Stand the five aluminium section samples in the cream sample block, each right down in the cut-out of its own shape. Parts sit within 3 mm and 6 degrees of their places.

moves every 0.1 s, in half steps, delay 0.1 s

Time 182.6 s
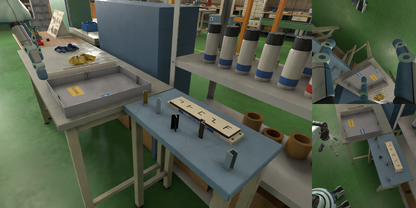C530 R424537354500600500414500550142t500418647i571541647m429541647e442445274

hold
B504501500
B513502500
B526504500
B539506500
B550507501
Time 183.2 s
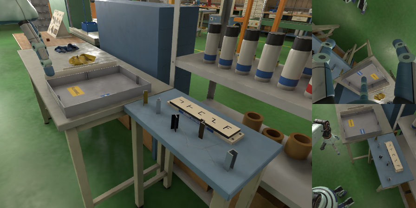C530 R427537360500600501414500550142t500418647i571541647m429541647e444446279

B557508501
B559509500
B560510500
B557509501
B552508501
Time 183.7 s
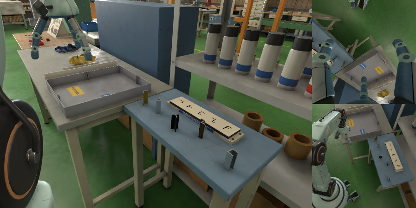C530 R439537391500600500414500550142t500418647i571541647m429541647e455445308

B542506500
B533505500
B520503500
hold
hold
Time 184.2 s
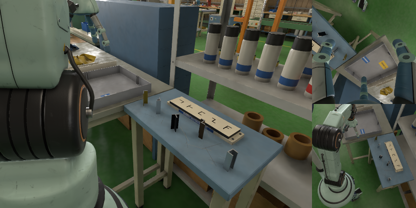C530 R446537409500600500413500550142t500418647i571541647m429541647e464445329

R499498494500502500500t500501500i499500500m501500500 B500500500
R507508504500510500500t500505500i496498500m504498500
R520518514500520500500
R532528518500532500500t500504500i496498500m504498500
R542538519500544500500t500509500i492495500m508495500
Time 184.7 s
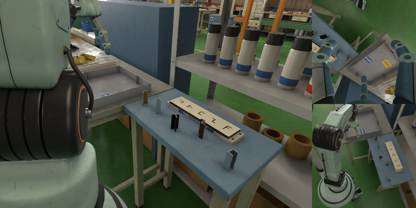C530 R448540410500600500420500560139t500423647i567539647m433539647e464446330

R551546523500556500500t500504500i497498500m503498500
R557550529501566498500t500507500i493496500m507496500
R560552531501572498500t500506499i497498499m503498499
R558552530501572498500t500508500i492496500m508496500
R557552529501570498500t500506500i497498500m503498500
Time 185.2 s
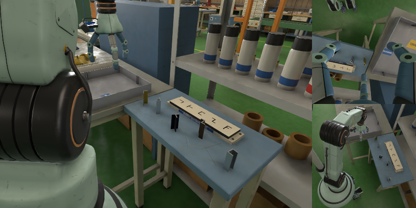C530 R463553417499600500467500594119t500433647i558534647m442534647e466449340

R557552529501570498500t500505500i496498500m504498500
R558554530503570500500t500505500i497498500m503498500
R558554530503570500500t500505500i497498500m503498500
R557552529500570500500t500503500i496498500m504498500
R557552529500570500500t500506500i492495500m508495500
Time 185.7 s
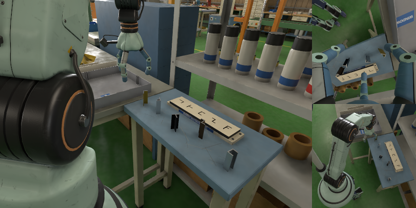C530 R479568425499600500533500594105t500441647i553531647m447531647e471456352

R558554530501572498500t500499500i496497500m504497500
R557552529501570498500t500508500i486492500m514492500
R557552529501570498500t500505500i496498500m504498500
R557552529501568498500t500509500i496498500m504498500
R554550529501564498500t500506500i497499500m503499500
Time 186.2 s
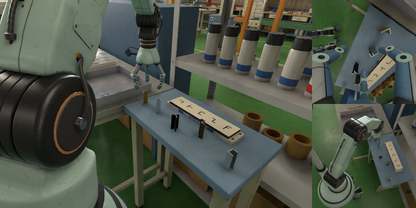C530 R495582434500600500585500553083t500449647i542524647m458524647e479467365

R549548525501558498500t500503500i489494499m511494499
R539538519501548498500t500504500i496498500m504498500
R528528513501536498500t500505500i496497500m504497500
R516520508500524500500
R507514504500516500500t500501500i497498500m503498500
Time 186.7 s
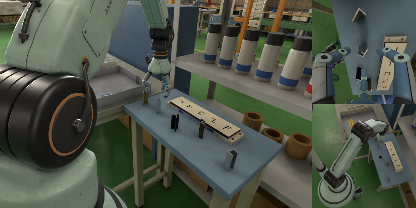C530 R506593439500600500600500509069t500456647i536521647m464521647e485477373

R503508503t500506499i491495498m509495498
Rt500502500i499500500m501500500
Ri502501500m498501500
hold
R500502500t500506500i495497500m505497500
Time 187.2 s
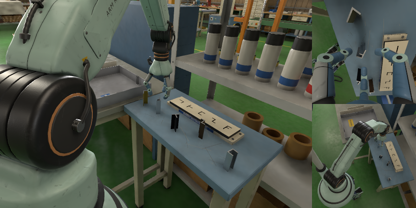C530 R507594440500600500600500504063t500460647i534519646m466519646e486479374

R500510503500488500500t500512500i490494500m510494500
R502522504500476500500t500512500i490494500m510494500
R502528504502482501500t500512500i490494500m510494500
R502528501t500506500i495497500m505497500
R500522500t500506498i492496497m508496497
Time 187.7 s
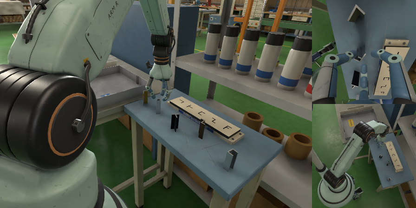C530 R507599440500600500599500516037t500474647i523513647m477513647e487481376

R500518500t500505500i496498500m504498500
R500514500
R500510500t500503501i499499502m501499502
Rt500505500i497498500m503498500
R500502500t500505500i496497500m504497500
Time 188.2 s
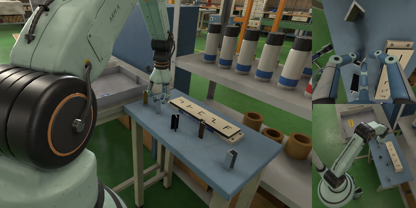C530 R507603440500600501599500516025t500480647i518511647m482511647e488484377

Rt500505500i495497500m505497500
Rt500505500i496498500m504498500
Rt500505500i495498500m505498500
Rt500505500i495497500m505497500
Rt500505500
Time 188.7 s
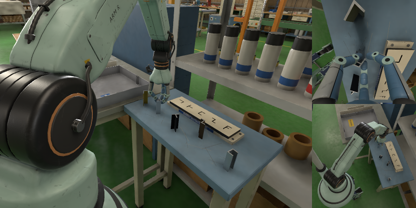C530 R507603440500600501599500516011t500488647i512507647m488507647e488484377

Rt500505500i495497500m505497500
Rt500500499i499499499m505496499
Rm506496499
Rt500507497i493495496m506495496
Rt500517492i484490490m514491490
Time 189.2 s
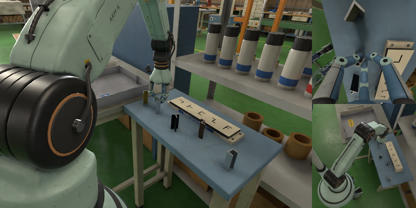C530 R507603440500600501599500516004t500489647i509505646m494505647e488484377

Rt500524487i476486483m521487483
R500498500500498500500t500524485i476484481m523484480
R500490500500490500500t500522486m524484479
R503478500500480500500i477484481
R518470491498468499500
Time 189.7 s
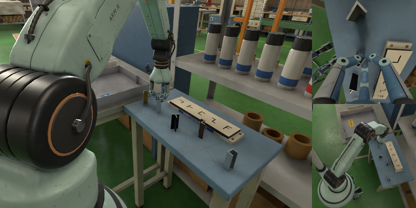C530 R507601440500600501597500523000t500492647i505505645m495505646e487483376

R534466481498454499500
R553472471500440500500
R569478463500432500500
R578484455500428500500
R585484450500426500500
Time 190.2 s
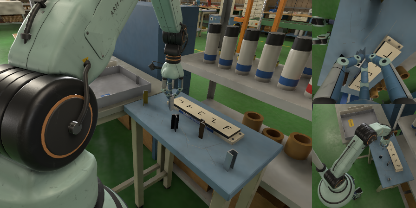C530 R520594433500600501574500567000t500492647i505505645m495505646e492479371

R583488449498428499500
R584490448498426499500
R584490448498428499500
R586490446498428499500
R587492445500426500500
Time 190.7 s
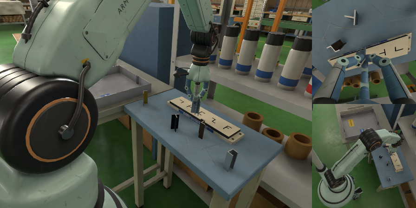C530 R544591419500600501514500599000t500492647i505505645m495505646e502476363

R584494445500428500500
R577496450498432499500
R567498456500440497500
R552502465498452499500
R537504474498464499500
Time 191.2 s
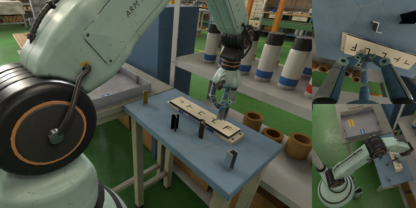C530 R565590405500600501454499589000t500492647i505505645m495505646e512477357

R523508485500474500500
R511510493500484500500
R503508497
R500504500500498497500
R500500500
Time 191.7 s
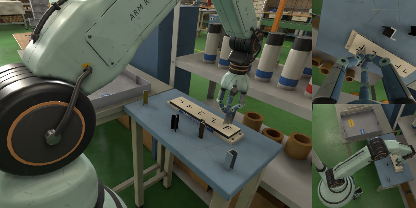C530 R569592402500600500439500580000t500492647i505505645m495505646e515480355

R500500500500500500500
hold
hold
R498504499498500499500
R498508499498500496500
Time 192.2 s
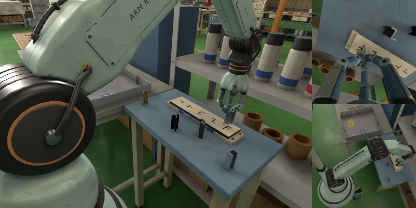C530 R569592402500600500439500579000t500492647i505505645m495505646e515479355

R501510498498500496500
R501510498498500496500
R501512498
R500510500
R502510501
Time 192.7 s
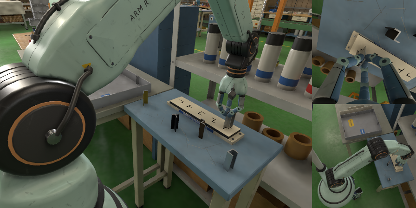C530 R569595401503600499439503579000t500492647i505505645m495505646e515480356

R500510500
R500510500
R500510500
R500510500
R500510500m523484480
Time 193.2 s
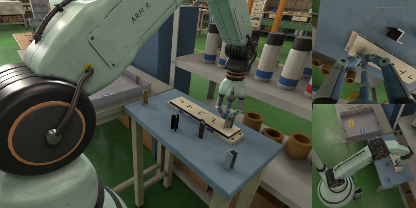C530 R569598401503600499439503579000t500492647i505505645m495505646e516482357

R500510500
R500508500
R500504500
hold
R500504500
hold
R500500500
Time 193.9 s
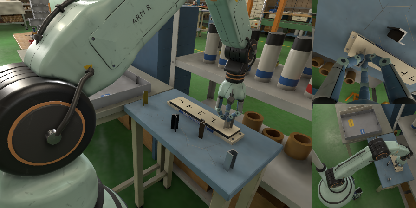C530 R569600402503600499439503579000t500492646i505505645m495505646e517483358

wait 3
Rt500519489i480486485m520486484
Rt500508496i491494494m509494494
Rt500499500i501500500m499500500
Rt500497500i503501500m497501500
Rt500496500i505502500m495502500
Rt500492499i507502500m493503500
Rt500492499i507502501m493502500
Rt500495500
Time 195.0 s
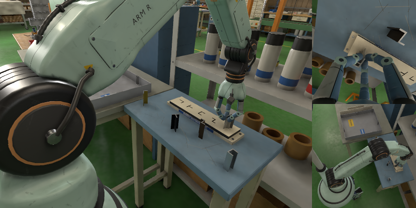C530 R569600402503600499439503579009t500487647i510507645m490507646e517483358

Rt500497500i504502501m496501500
R500492500
R498482499t500497500i504502500m496502500
R491468498t500493500i507504500m493504500
R484460497
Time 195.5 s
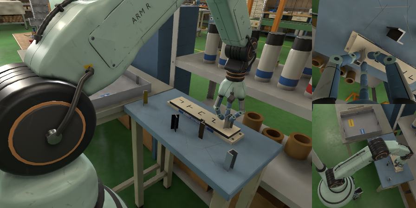C530 R569598402503600499439503579022t500480646i516510647m484509646e516482357

R463470495499504502500
R440492492500510503500
R431504490500512503500i501500500
R434506489502512501500
R445508491503512503500
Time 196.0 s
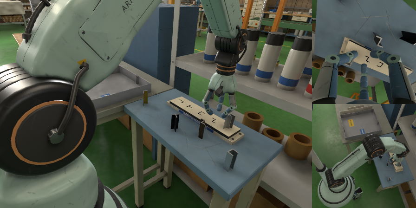C530 R556593399502600499445502583036t500474646i522513647m478513646e507472354

R457508493502512504500
R475510495500510503500
R488510498500508503500
R496506499
hold
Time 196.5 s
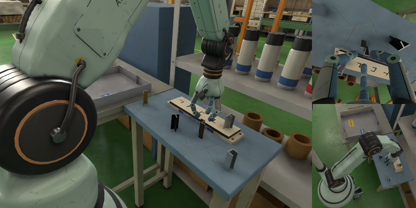C530 R547595398500600500453500588036t500474646i522513647m478513646e505470354

R500502500
hold
hold
R500506500
R499516502
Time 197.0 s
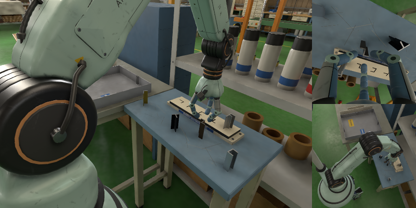C530 R547595398500600500453500588036t500474646i522513647m478513646e505471354

R500522503
R502524501t500503500i497498500m502498500
R500524500t500512500i490494500m510494500
R500520500i490494500
R500514500t500506500i495497500m506497500
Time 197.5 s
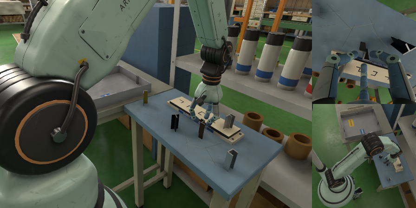C530 R547601398500600500453500588030t500478647i520511647m480511647e507474357

R500510500t500507497i490494495m510495495
R500506500t500501499i498499499m502499499
Rt500508497i490494495m510494495
Rt500512494i485491491m515491491
Rt500501502i499500502m500500502
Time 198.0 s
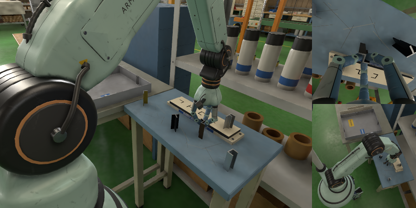C530 R547604399500600500453500588007t500488645i509505644m490506644e508475358

Rt500501500i498499499m501500500
Rt500508495i488494492m511494493
Rt500516489i479488483m521488483
R500498500t500513492i483490488m517491488
R500488500500502500500
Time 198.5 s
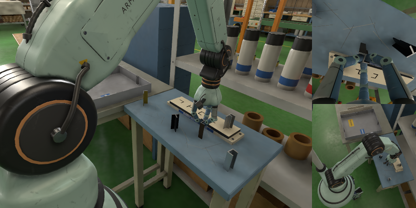C530 R547604399500600500453500588000t500491644i507504643m493504643e508475357

R502474501500504500500i484490488
R508458506500504500500i483490488m517492489
R519452518500504500500i482490487m517491488
R536458538500504500500t500513492m518491488
R551468552500504500500i482489486m518491487
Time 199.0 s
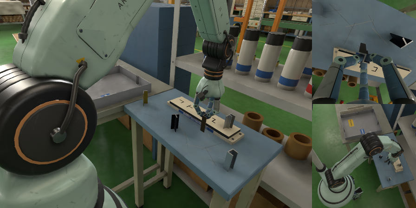C530 R549595400500600500456500590001t500491644i507504644m493504643e506472355

R555478556500504500500t500514492i481489486m519491487
R549490551500504500500t500514491i481489485m519491486
R538500539500506500500
R526506529
R513510513501504498500
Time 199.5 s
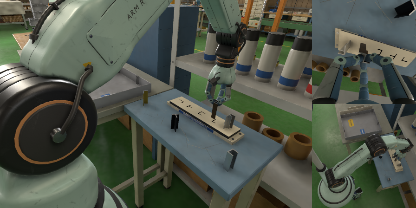C530 R562590413500600500460500591000t500491644i507504643m493504643e512481361

R505512504
hold
hold
hold
R499502502
R499506502499498502500
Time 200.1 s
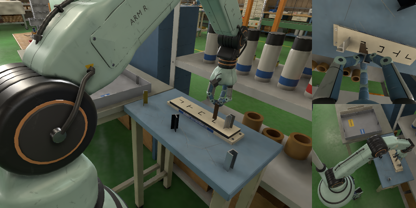C530 R564592415500600500461500592000t500491644i507504643m493504643e513484362

R502510501497496503500
R502512501496496505500
R502510501497496503500
R502510501499498502500
R498510499
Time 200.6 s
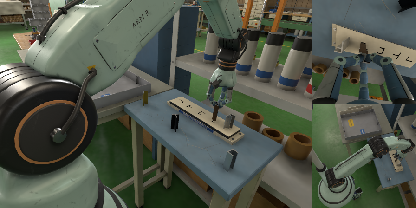C530 R564595416498600498458501591000t500491644i507504643m493504643e515487363

R500510500
R500510500
R500512500
R500510500
R500510500
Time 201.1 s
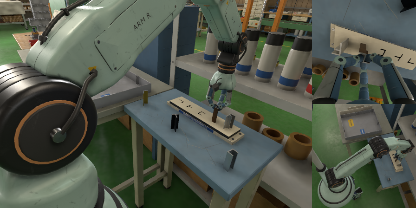C530 R564598416497600498458501591000t500491644i507504643m493504643e515489364

R500510500
R500512500
R500510500
hold
Rt500513492m519492487
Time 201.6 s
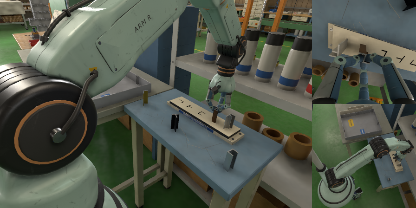C530 R564600416497600498458501591000t500491643i507504643m493504643e516490364

hold
hold
R500500500
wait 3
Rt500510494i486492490m514494491
Rt500503499i496497498m504498498
Rt500499500i501501500m499501500
Rt500497500i502501500m497502500
Rm498501500
hold
R500498500t500496501i505503501m497502501
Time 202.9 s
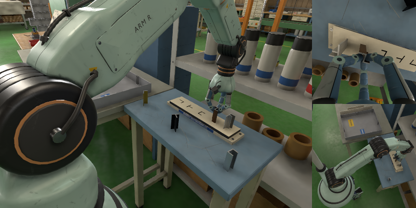C530 R564600416497600498458501591006t500488644i509505644m490505643e516490364

R500488500t500494502i508505502m494503502
R500476497t500490502i511506502m491506502
R499460492t500490502i509506502m490506502
R498452477t500492501i506504501
R493468448m495503501
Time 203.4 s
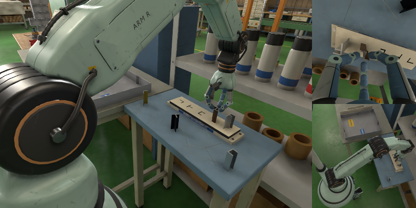C530 R564595415498600498458501591026t500479646i519511646m483510645e514486363

R494488422500500500500
R494498410t500499500i501500500
R491502410501500498500
R491506410
R493508411
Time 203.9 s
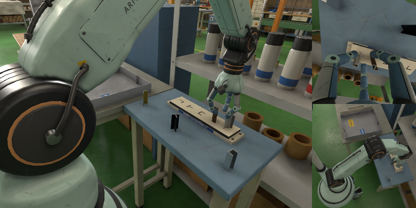C530 R562591392499600499458500591035t500474646i522513646m478513646e511471350

R493508411500498500500
R493508411
R493508420
R493508430498500499500
R494508444
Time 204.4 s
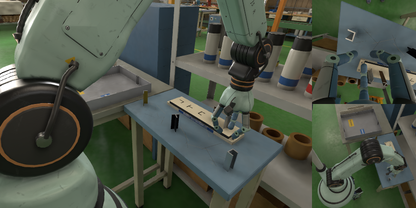C530 R560593369499600500458499591035t500474646i522513646m478513646e511465340

R496508461500500500500
R498508475500500500500
R499508486
hold
R500502500
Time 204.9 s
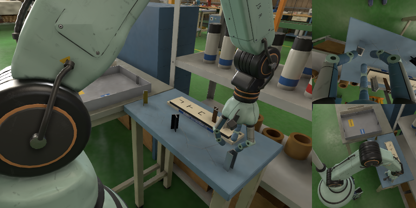C530 R559596360499600500457500591035t500474646i522513646m478513646e511464337

hold
hold
R498508496501486498500
R497518495501474498500
R497524497500482500500
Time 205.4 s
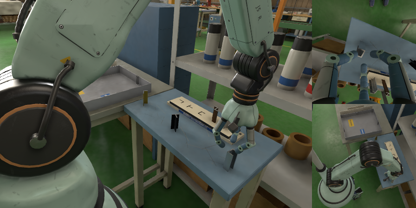C530 R559597360500600501451500587035t500474646i522513646m478513646e512465338

R498524499t500506500i496498500m505497500
R498522499t500512500i490495500m510494500
R498520499t500512500i490495500
R500514500t500502499i497498499m503498499
R502510501t500509496i489493494m512493494
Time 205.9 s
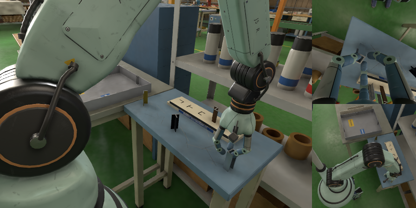C530 R558603360500600500447500585016t500485647i514509647m486508647e515468339

R500506500t500503499i497498499m504498499
Rt500511496i488493494m512493494
Rt500514493i484490490m516491490
Rt500517490i480488485m519488485
Rt500517490i483489487
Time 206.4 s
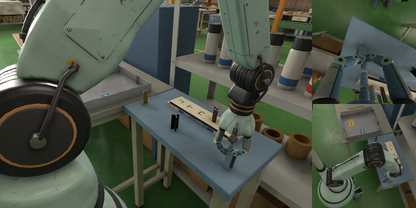C530 R558604360500600500447500585000t500490644i506504643m494504643e516469340

R500498500i482489487m518489486
R500488500500498500500
R499478504
R498468519500498500500
R496458536
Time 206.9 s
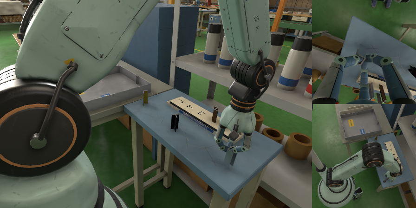C530 R558601361500600500446500584000t500491644i505504643m494504643e514467339

R494454557500498500500
R492458573
R490460585500498500500
R489460592500496500500
R489464592
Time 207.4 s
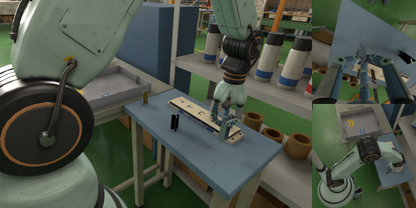C530 R556588381500600500444500583000t500491644i505504643m494504643e506464344

R489466595
R491468593502498501500
R491470593
R489474595502498501500
R488478596
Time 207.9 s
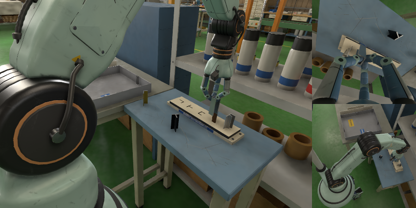C530 R553580405500600500443500582000t500491644i505504643m494504643e504468352

R488492599501498498500
R491510593501498498500
R493536569502496501500
R497556539
R499556517
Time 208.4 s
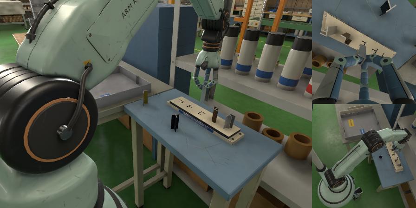C530 R550583428499600500440500580000t500491644i505504643m494504643e505479365

R499544504501498498500
R498530499
R500518500501498498500
R500508500
hold
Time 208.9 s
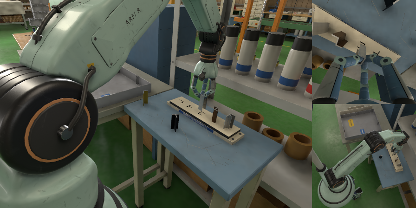C530 R550592429500600500439500579000t500491644i505504643m494504643e507485368

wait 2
R501502498
R501508498497498500500
R500510500
R500510503498500499500
R500510500498500499500
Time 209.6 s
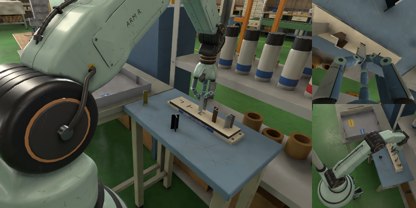C530 R550593429500600499439501579000t500491644i505504643m494504643e507486369

R500512500
R500512500
R500510500
R500510500
R500510500
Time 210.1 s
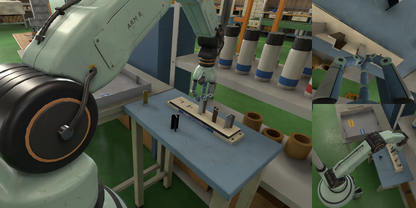C530 R550596429501600498439502579000t500491644i505504643m494504643e507488370

R500510500
R500512500
R500512500
R500510500
R500508500
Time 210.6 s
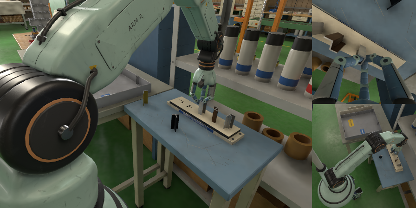C530 R550600429501600498439502579000t500491644i505504643m494504643e508490371

hold
hold
R500500500
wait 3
Rt500510495i489493493m511493493
Rt500502499i498499499m502499499
Rt500498500i501501500m499501500
Rt500497500i503501500m497501500
hold
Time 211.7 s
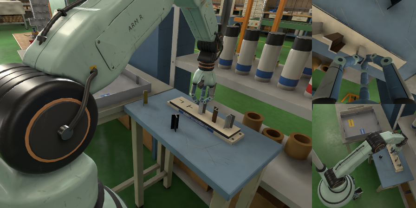C530 R550600429501600499439502579004t500488645i507506643m493506643e508490371

hold
R500496500t500496500i505502501m496502501
R500486500t500494501i507503502m494503502
R496474502t500489502i512506503m488506503
R485464506t500490501i510505502
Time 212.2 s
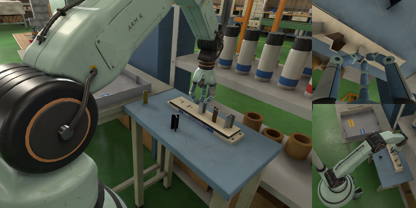C530 R550598429501600499439502579015t500483645i513508644m488508644e508489371

R467462515t500493501i508504502m492504502
R442478527500498500500
R421494536500494500500
R413500540
R413502540500496500500m499501500
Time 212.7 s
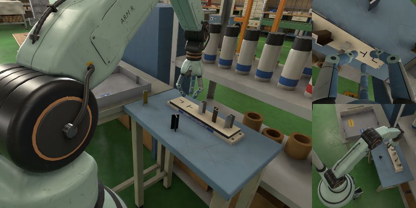C530 R536592436501600499437502577034t500474646i522512647m479512647e501484371

R413502540502494501500
R415502541
R415502541500496503500
R417504538500494503500
R414504538502494501500
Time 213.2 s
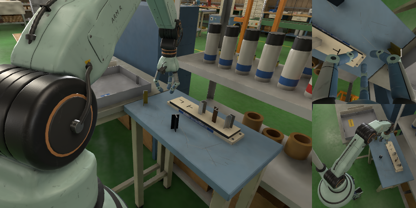C530 R512593447500600499433501575035t500474647i522513647m478513647e490484377

R417504538
R424504536500496500500
R437504529500494500500
R450506523502494501500
R463506516502496501500
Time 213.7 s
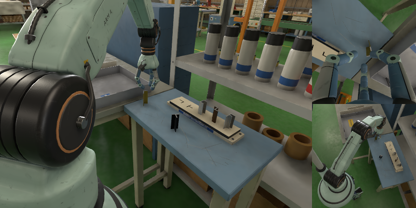C530 R492594456501600499430501571035t500474647i522513647m478513647e480488382

R480508509502496501500
R489508504502496501500
hold
hold
hold
R502508501
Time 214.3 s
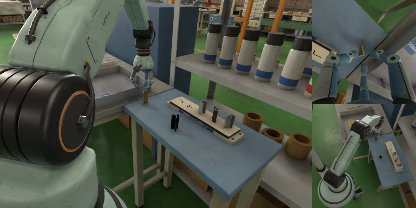C530 R488595458500600500428500569035t500474647i522513647m478513647e477489384

R502518501
R502524501
R500524500t500506500i495497500m505497500
R500522500t500512500i490494500m511494500
R500520500t500512500i489494500m511494500
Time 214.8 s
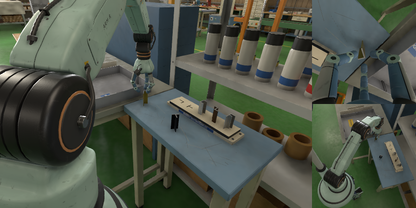C530 R488600458500600500428500569034t500475647i521512647m478513647e477492385

R500514500t500503499i496498498m504497498
R500510500t500508496i488493494m511493494
Rt500505500i496498500m504497500
Rt500502501i499499501m501499501
Rt500497501
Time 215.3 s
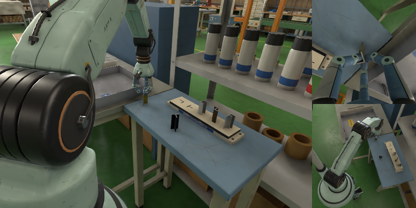C530 R488603458500600500428500569005t500489646i508505645m491505645e478494386

Rt500505496i492495494m508495494
Rt500517491i479488486m521488486
Rt500520489i476486482m524486482
Ri479488485m521488485
R500498500500502500500i479488484m521488484
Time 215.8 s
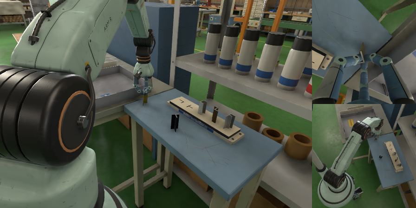C530 R488603458500600500428500569000t500491645i506504644m494504644e478494386

R502492501500510500500
R504484501500520500500
R513474500500532500500
R523468501500544500500
R533472501500556500500
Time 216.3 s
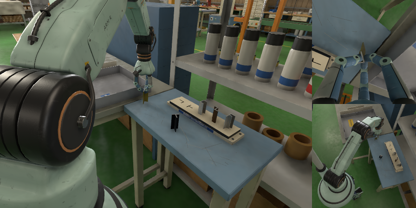C530 R489600458500600500439500579000t500491645i506504644m494504644e478492385

R541480500500564500500
R548484498500566500500
R549486497500568500500
R549488497500568500500
R548492495500568500500
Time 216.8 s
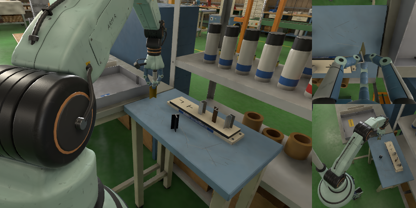C530 R502594458500600501501499600000t500491645i506504644m494504644e484491383

R551492495500570500500
R549492494500568500500
R549494491500568500500t500518489i480487484
R546494491500570500500
R546494491500568500500m520487484
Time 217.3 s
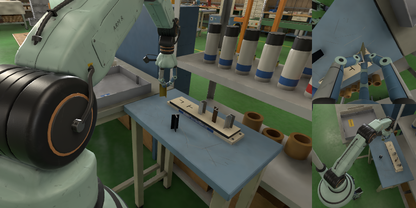C530 R514592456500600500557500582000t500491645i506504644m494504644e490492382

R546494491500568500500
R544494490500568500500
R544496490501568498500
R543496491501562498500
R540498492500556500500
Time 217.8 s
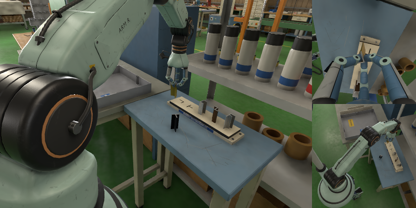C530 R528590453500600501597500525000t500491645i506504644m494504644e496494380

R536502491500548500500
R526506493500536500500
R515508497500524500500
R506510499500514500500
R500506500
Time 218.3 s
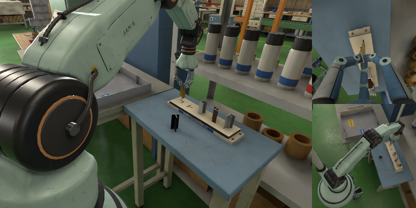C530 R535591452500600501600500490000t500491645i506504644m494504644e500496379

R498502499500502500500
hold
hold
hold
R502504501500498503500
R503508500502498507500i480487485m519487485
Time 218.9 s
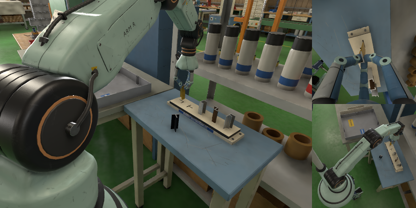C530 R535592452500600501599500487000t500491645i506504644m494504644e500496380

R504512498502498507500
R504512498502498507500
R503512500502498507500
R502510501
R500510500
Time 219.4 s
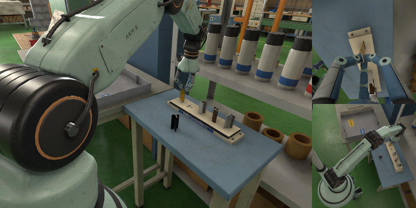C530 R536595452494600502599507490000t500491645i506504644m494504644e502499380

R500510500
R500510500
R500510500
R500512500
R500512500
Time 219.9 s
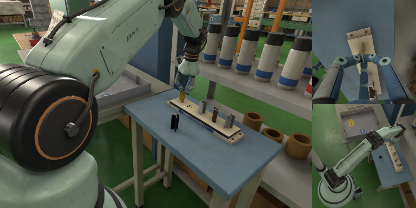C530 R536598452493600502599507490000t500491645i506504644m494504644e503501380

R500510500
R500510500
R500508500
hold
hold
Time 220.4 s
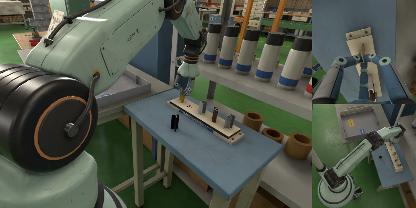C530 R536600452493600503599507490000t500491645i506504644m494504644e503502380

R502500501
hold
R500502500
hold
R500500500
Rt500519488i481486485m519487486
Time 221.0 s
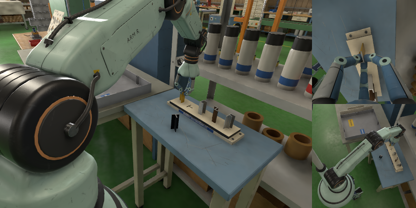C530 R536600452493600503599507490000t500491645i506504644m494504644e503502380

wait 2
Rt500516490i483488487m516489488
Rt500507496i493495495m506495495
Rt500499500i501500500m499500500
Rt500497500i503501500m497501500
Rt500497500i503502500m497502500
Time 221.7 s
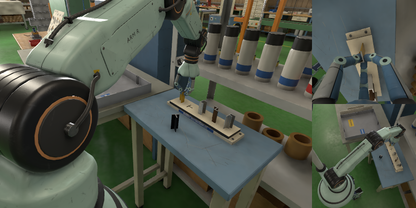C530 R536600452493600502599507490003t500489645i507504645m492504645e503502380

hold
Rt500499500
hold
Rt500497500i504502500m497502500
R500494500t500495501i505503501m495503501
R498486499t500495501i506504502m494503502
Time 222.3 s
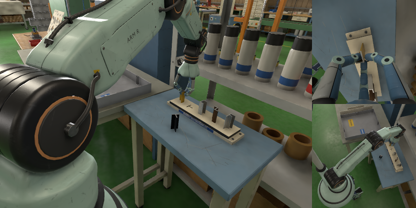C530 R536600452493600502599507490011t500485645i511506644m489506644e503502380

R497472495t500490501i510506502m490506502
R496460489
R492466472498508499500
R485486452498516499500i503502500
R480496442498528499500
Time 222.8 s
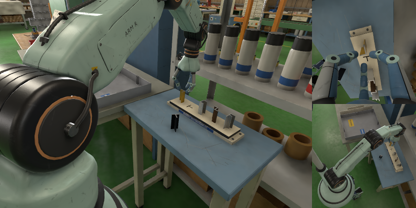C530 R535592447494600503599506486034t500475646i521512647m478512646e501491376

R480500439498540499500
R481500441498550499500
R481502441498556499500
R482502444497558497500
R481504441497560497500
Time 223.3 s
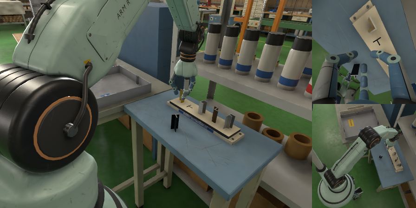C530 R530592433497600504586505450035t500474646i522513646m478513646e498479369

R480504442496558499500
R481502441496558499500
R481504441496558499500
R482504444497554500500
R484506453497544500500
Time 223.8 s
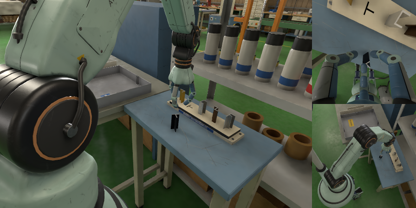C530 R525593416500600502546502411035t500474646i522513646m478513646e494470361

R488506461497536500500
R492508475497526500500
R496508489498516499500
R498506496
R498502499499502502500
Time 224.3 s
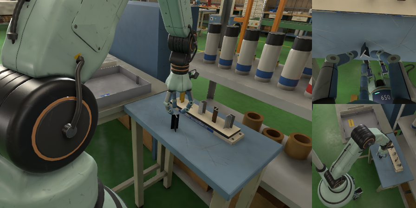C530 R522595407500600501517500401035t500474646i522513646m478513646e493467358

hold
R500500500500500500500
hold
hold
R500506503
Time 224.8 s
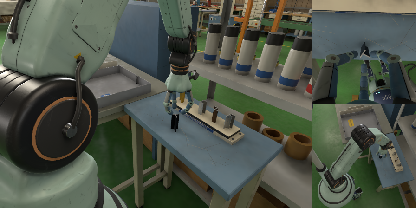C530 R522596407500600500516500401035t500474646i522513646m478513646e493467358

R502514504
R502522501
R500524500t500503500i497498500m503498500
R500524500t500511500i490494500m510494500
R500520500t500511500m510494500
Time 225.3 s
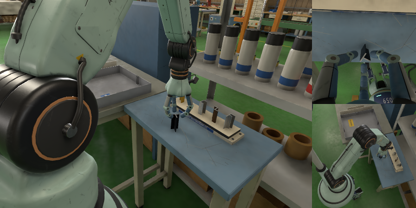C530 R522601407500600500516500401033t500476646i521512646m479512647e495469361

R500514500t500504500i497498499m503498499
R500510500t500507497i490494495m510494495
R500506500t500501499i498499499m502499499
Rt500509496i489493495m511494495
Rt500498502i503501503m498502503
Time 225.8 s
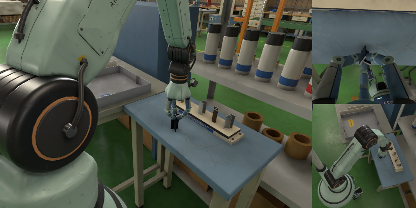C530 R522604407500600500516500401009t500487645i510506644m490506644e496471362

Rt500501502i500500502m500500502
Rt500501500i498499499m502499499
Rt500512494i485491491m515491491
Rt500519488i476486482m524486482
Rt500519489i478487484
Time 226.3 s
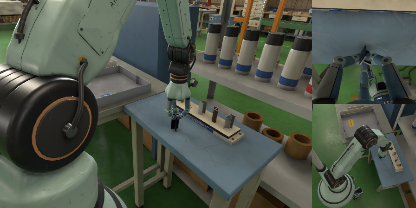C530 R522604407500600500516500401003t500489645i507504644m493504644e496471362

Rm521488485
R500492500500496500500
R500480503500490500500
R505470512500484500500t500517490m521488484
R516462528500480500500
R528464548500478500500
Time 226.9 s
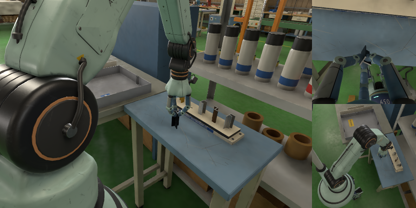C530 R522600409500600500523500403001t500490645i507504644m493504644e495470361

R538470567500478500500
R546476582500478500500
R548482586500478500500
R546486582500478500500
R541490573501480498500
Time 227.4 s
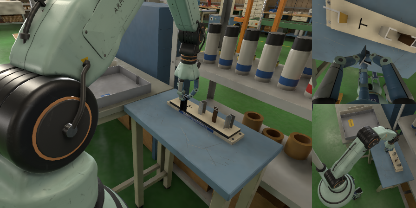C530 R534591430500600500545500411001t500490645i507504644m493504644e499481369

R532498555501480498500
R523502542501480498500
R514508524503484500500
R507512511502488501500
R502508504500494500500
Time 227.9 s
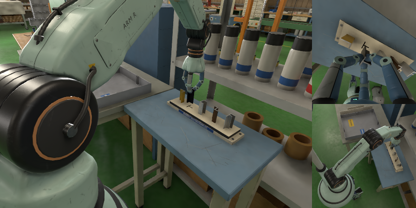C530 R541591441500600500559500419001t500490645i507504644m493504644e502489374

hold
R500500500
hold
hold
R500504500502500501500
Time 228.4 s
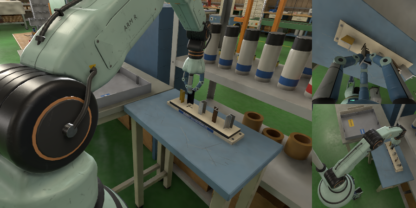C530 R541592442500600500561500421001t500490645i507504644m493504644e502490375

R500508500503502503500
R501510498
R501510498500502503500
R501510498
R500510500502500501500
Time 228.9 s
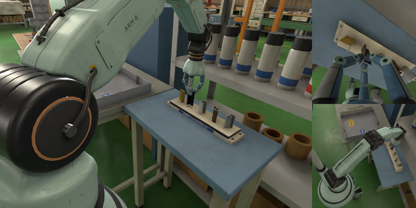C530 R541594442498600501560502420001t500490645i507504644m493504644e503491375

R500510500i480488485m520487484
R500512500
R500512500
R500510500
R500510500
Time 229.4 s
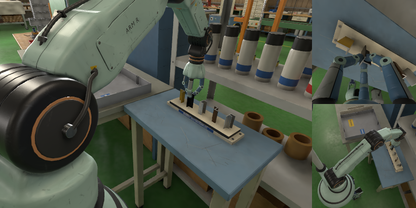C530 R541597442498600502560503420001t500490645i507504644m493504644e504493375

R500510500
R500510500
R500510500
R500508500
hold
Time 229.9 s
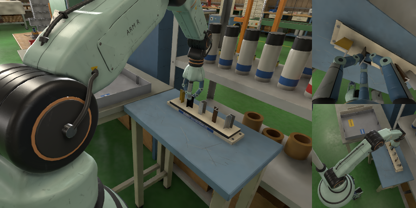C530 R541600442498600502560503420001t500490645i507504644m493504644e504494376

hold
R500500500
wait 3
Rt500513493i486491490m515491490
Rt500504498i496497497m505497497
Rt500499500i501501500m499501500
Rt500497500i503502500m497502500
Ri502501500m498501500
hold
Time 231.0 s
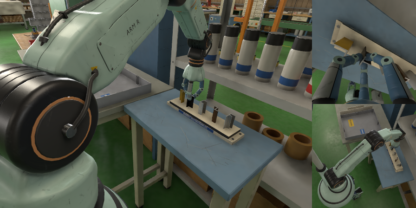C530 R541600442498600502560503420006t500487645i509505644m491505644e504494376

R500498500t500496500i504502500m495502500
R500490500i505503501m494503501
R500478500t500492501i509505502m491505502
R498460499t500482501i518511502m482511502
R498444496t500480501i518511501m482511501
R495436491i514508501
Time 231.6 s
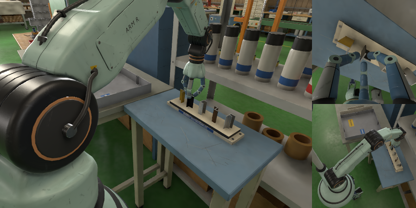C530 R541595442498600502560503420028t500477646i518510646m482510646e503491374

R490434481m493504500
R481438469
R478448461i501501500
R476462460
R480474465
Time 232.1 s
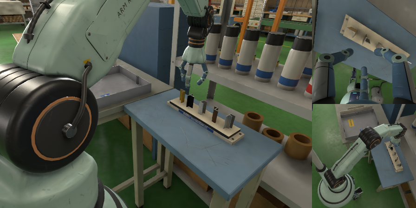C530 R537578435498600503560503420058t500462646i532518647m468518646e499478367

R485486475
R490494481
R495496491
hold
hold
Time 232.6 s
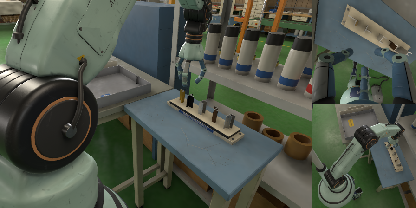C530 R534574429498600502560503420059t500462646i532519647m468518646e496471362

hold
hold
hold
hold
hold
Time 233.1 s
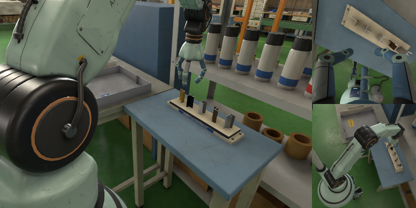C530 R534574429498600502560503420059t500462646i532519647m468518646e496471362

hold
hold
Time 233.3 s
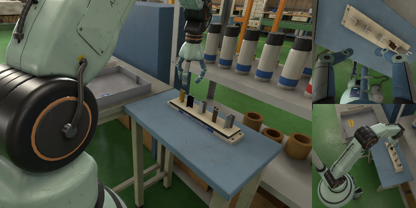C530 R534574429498600502560503420059t500462646i532519647m468518646e496471362

hold
hold
hold
hold
hold
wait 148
done
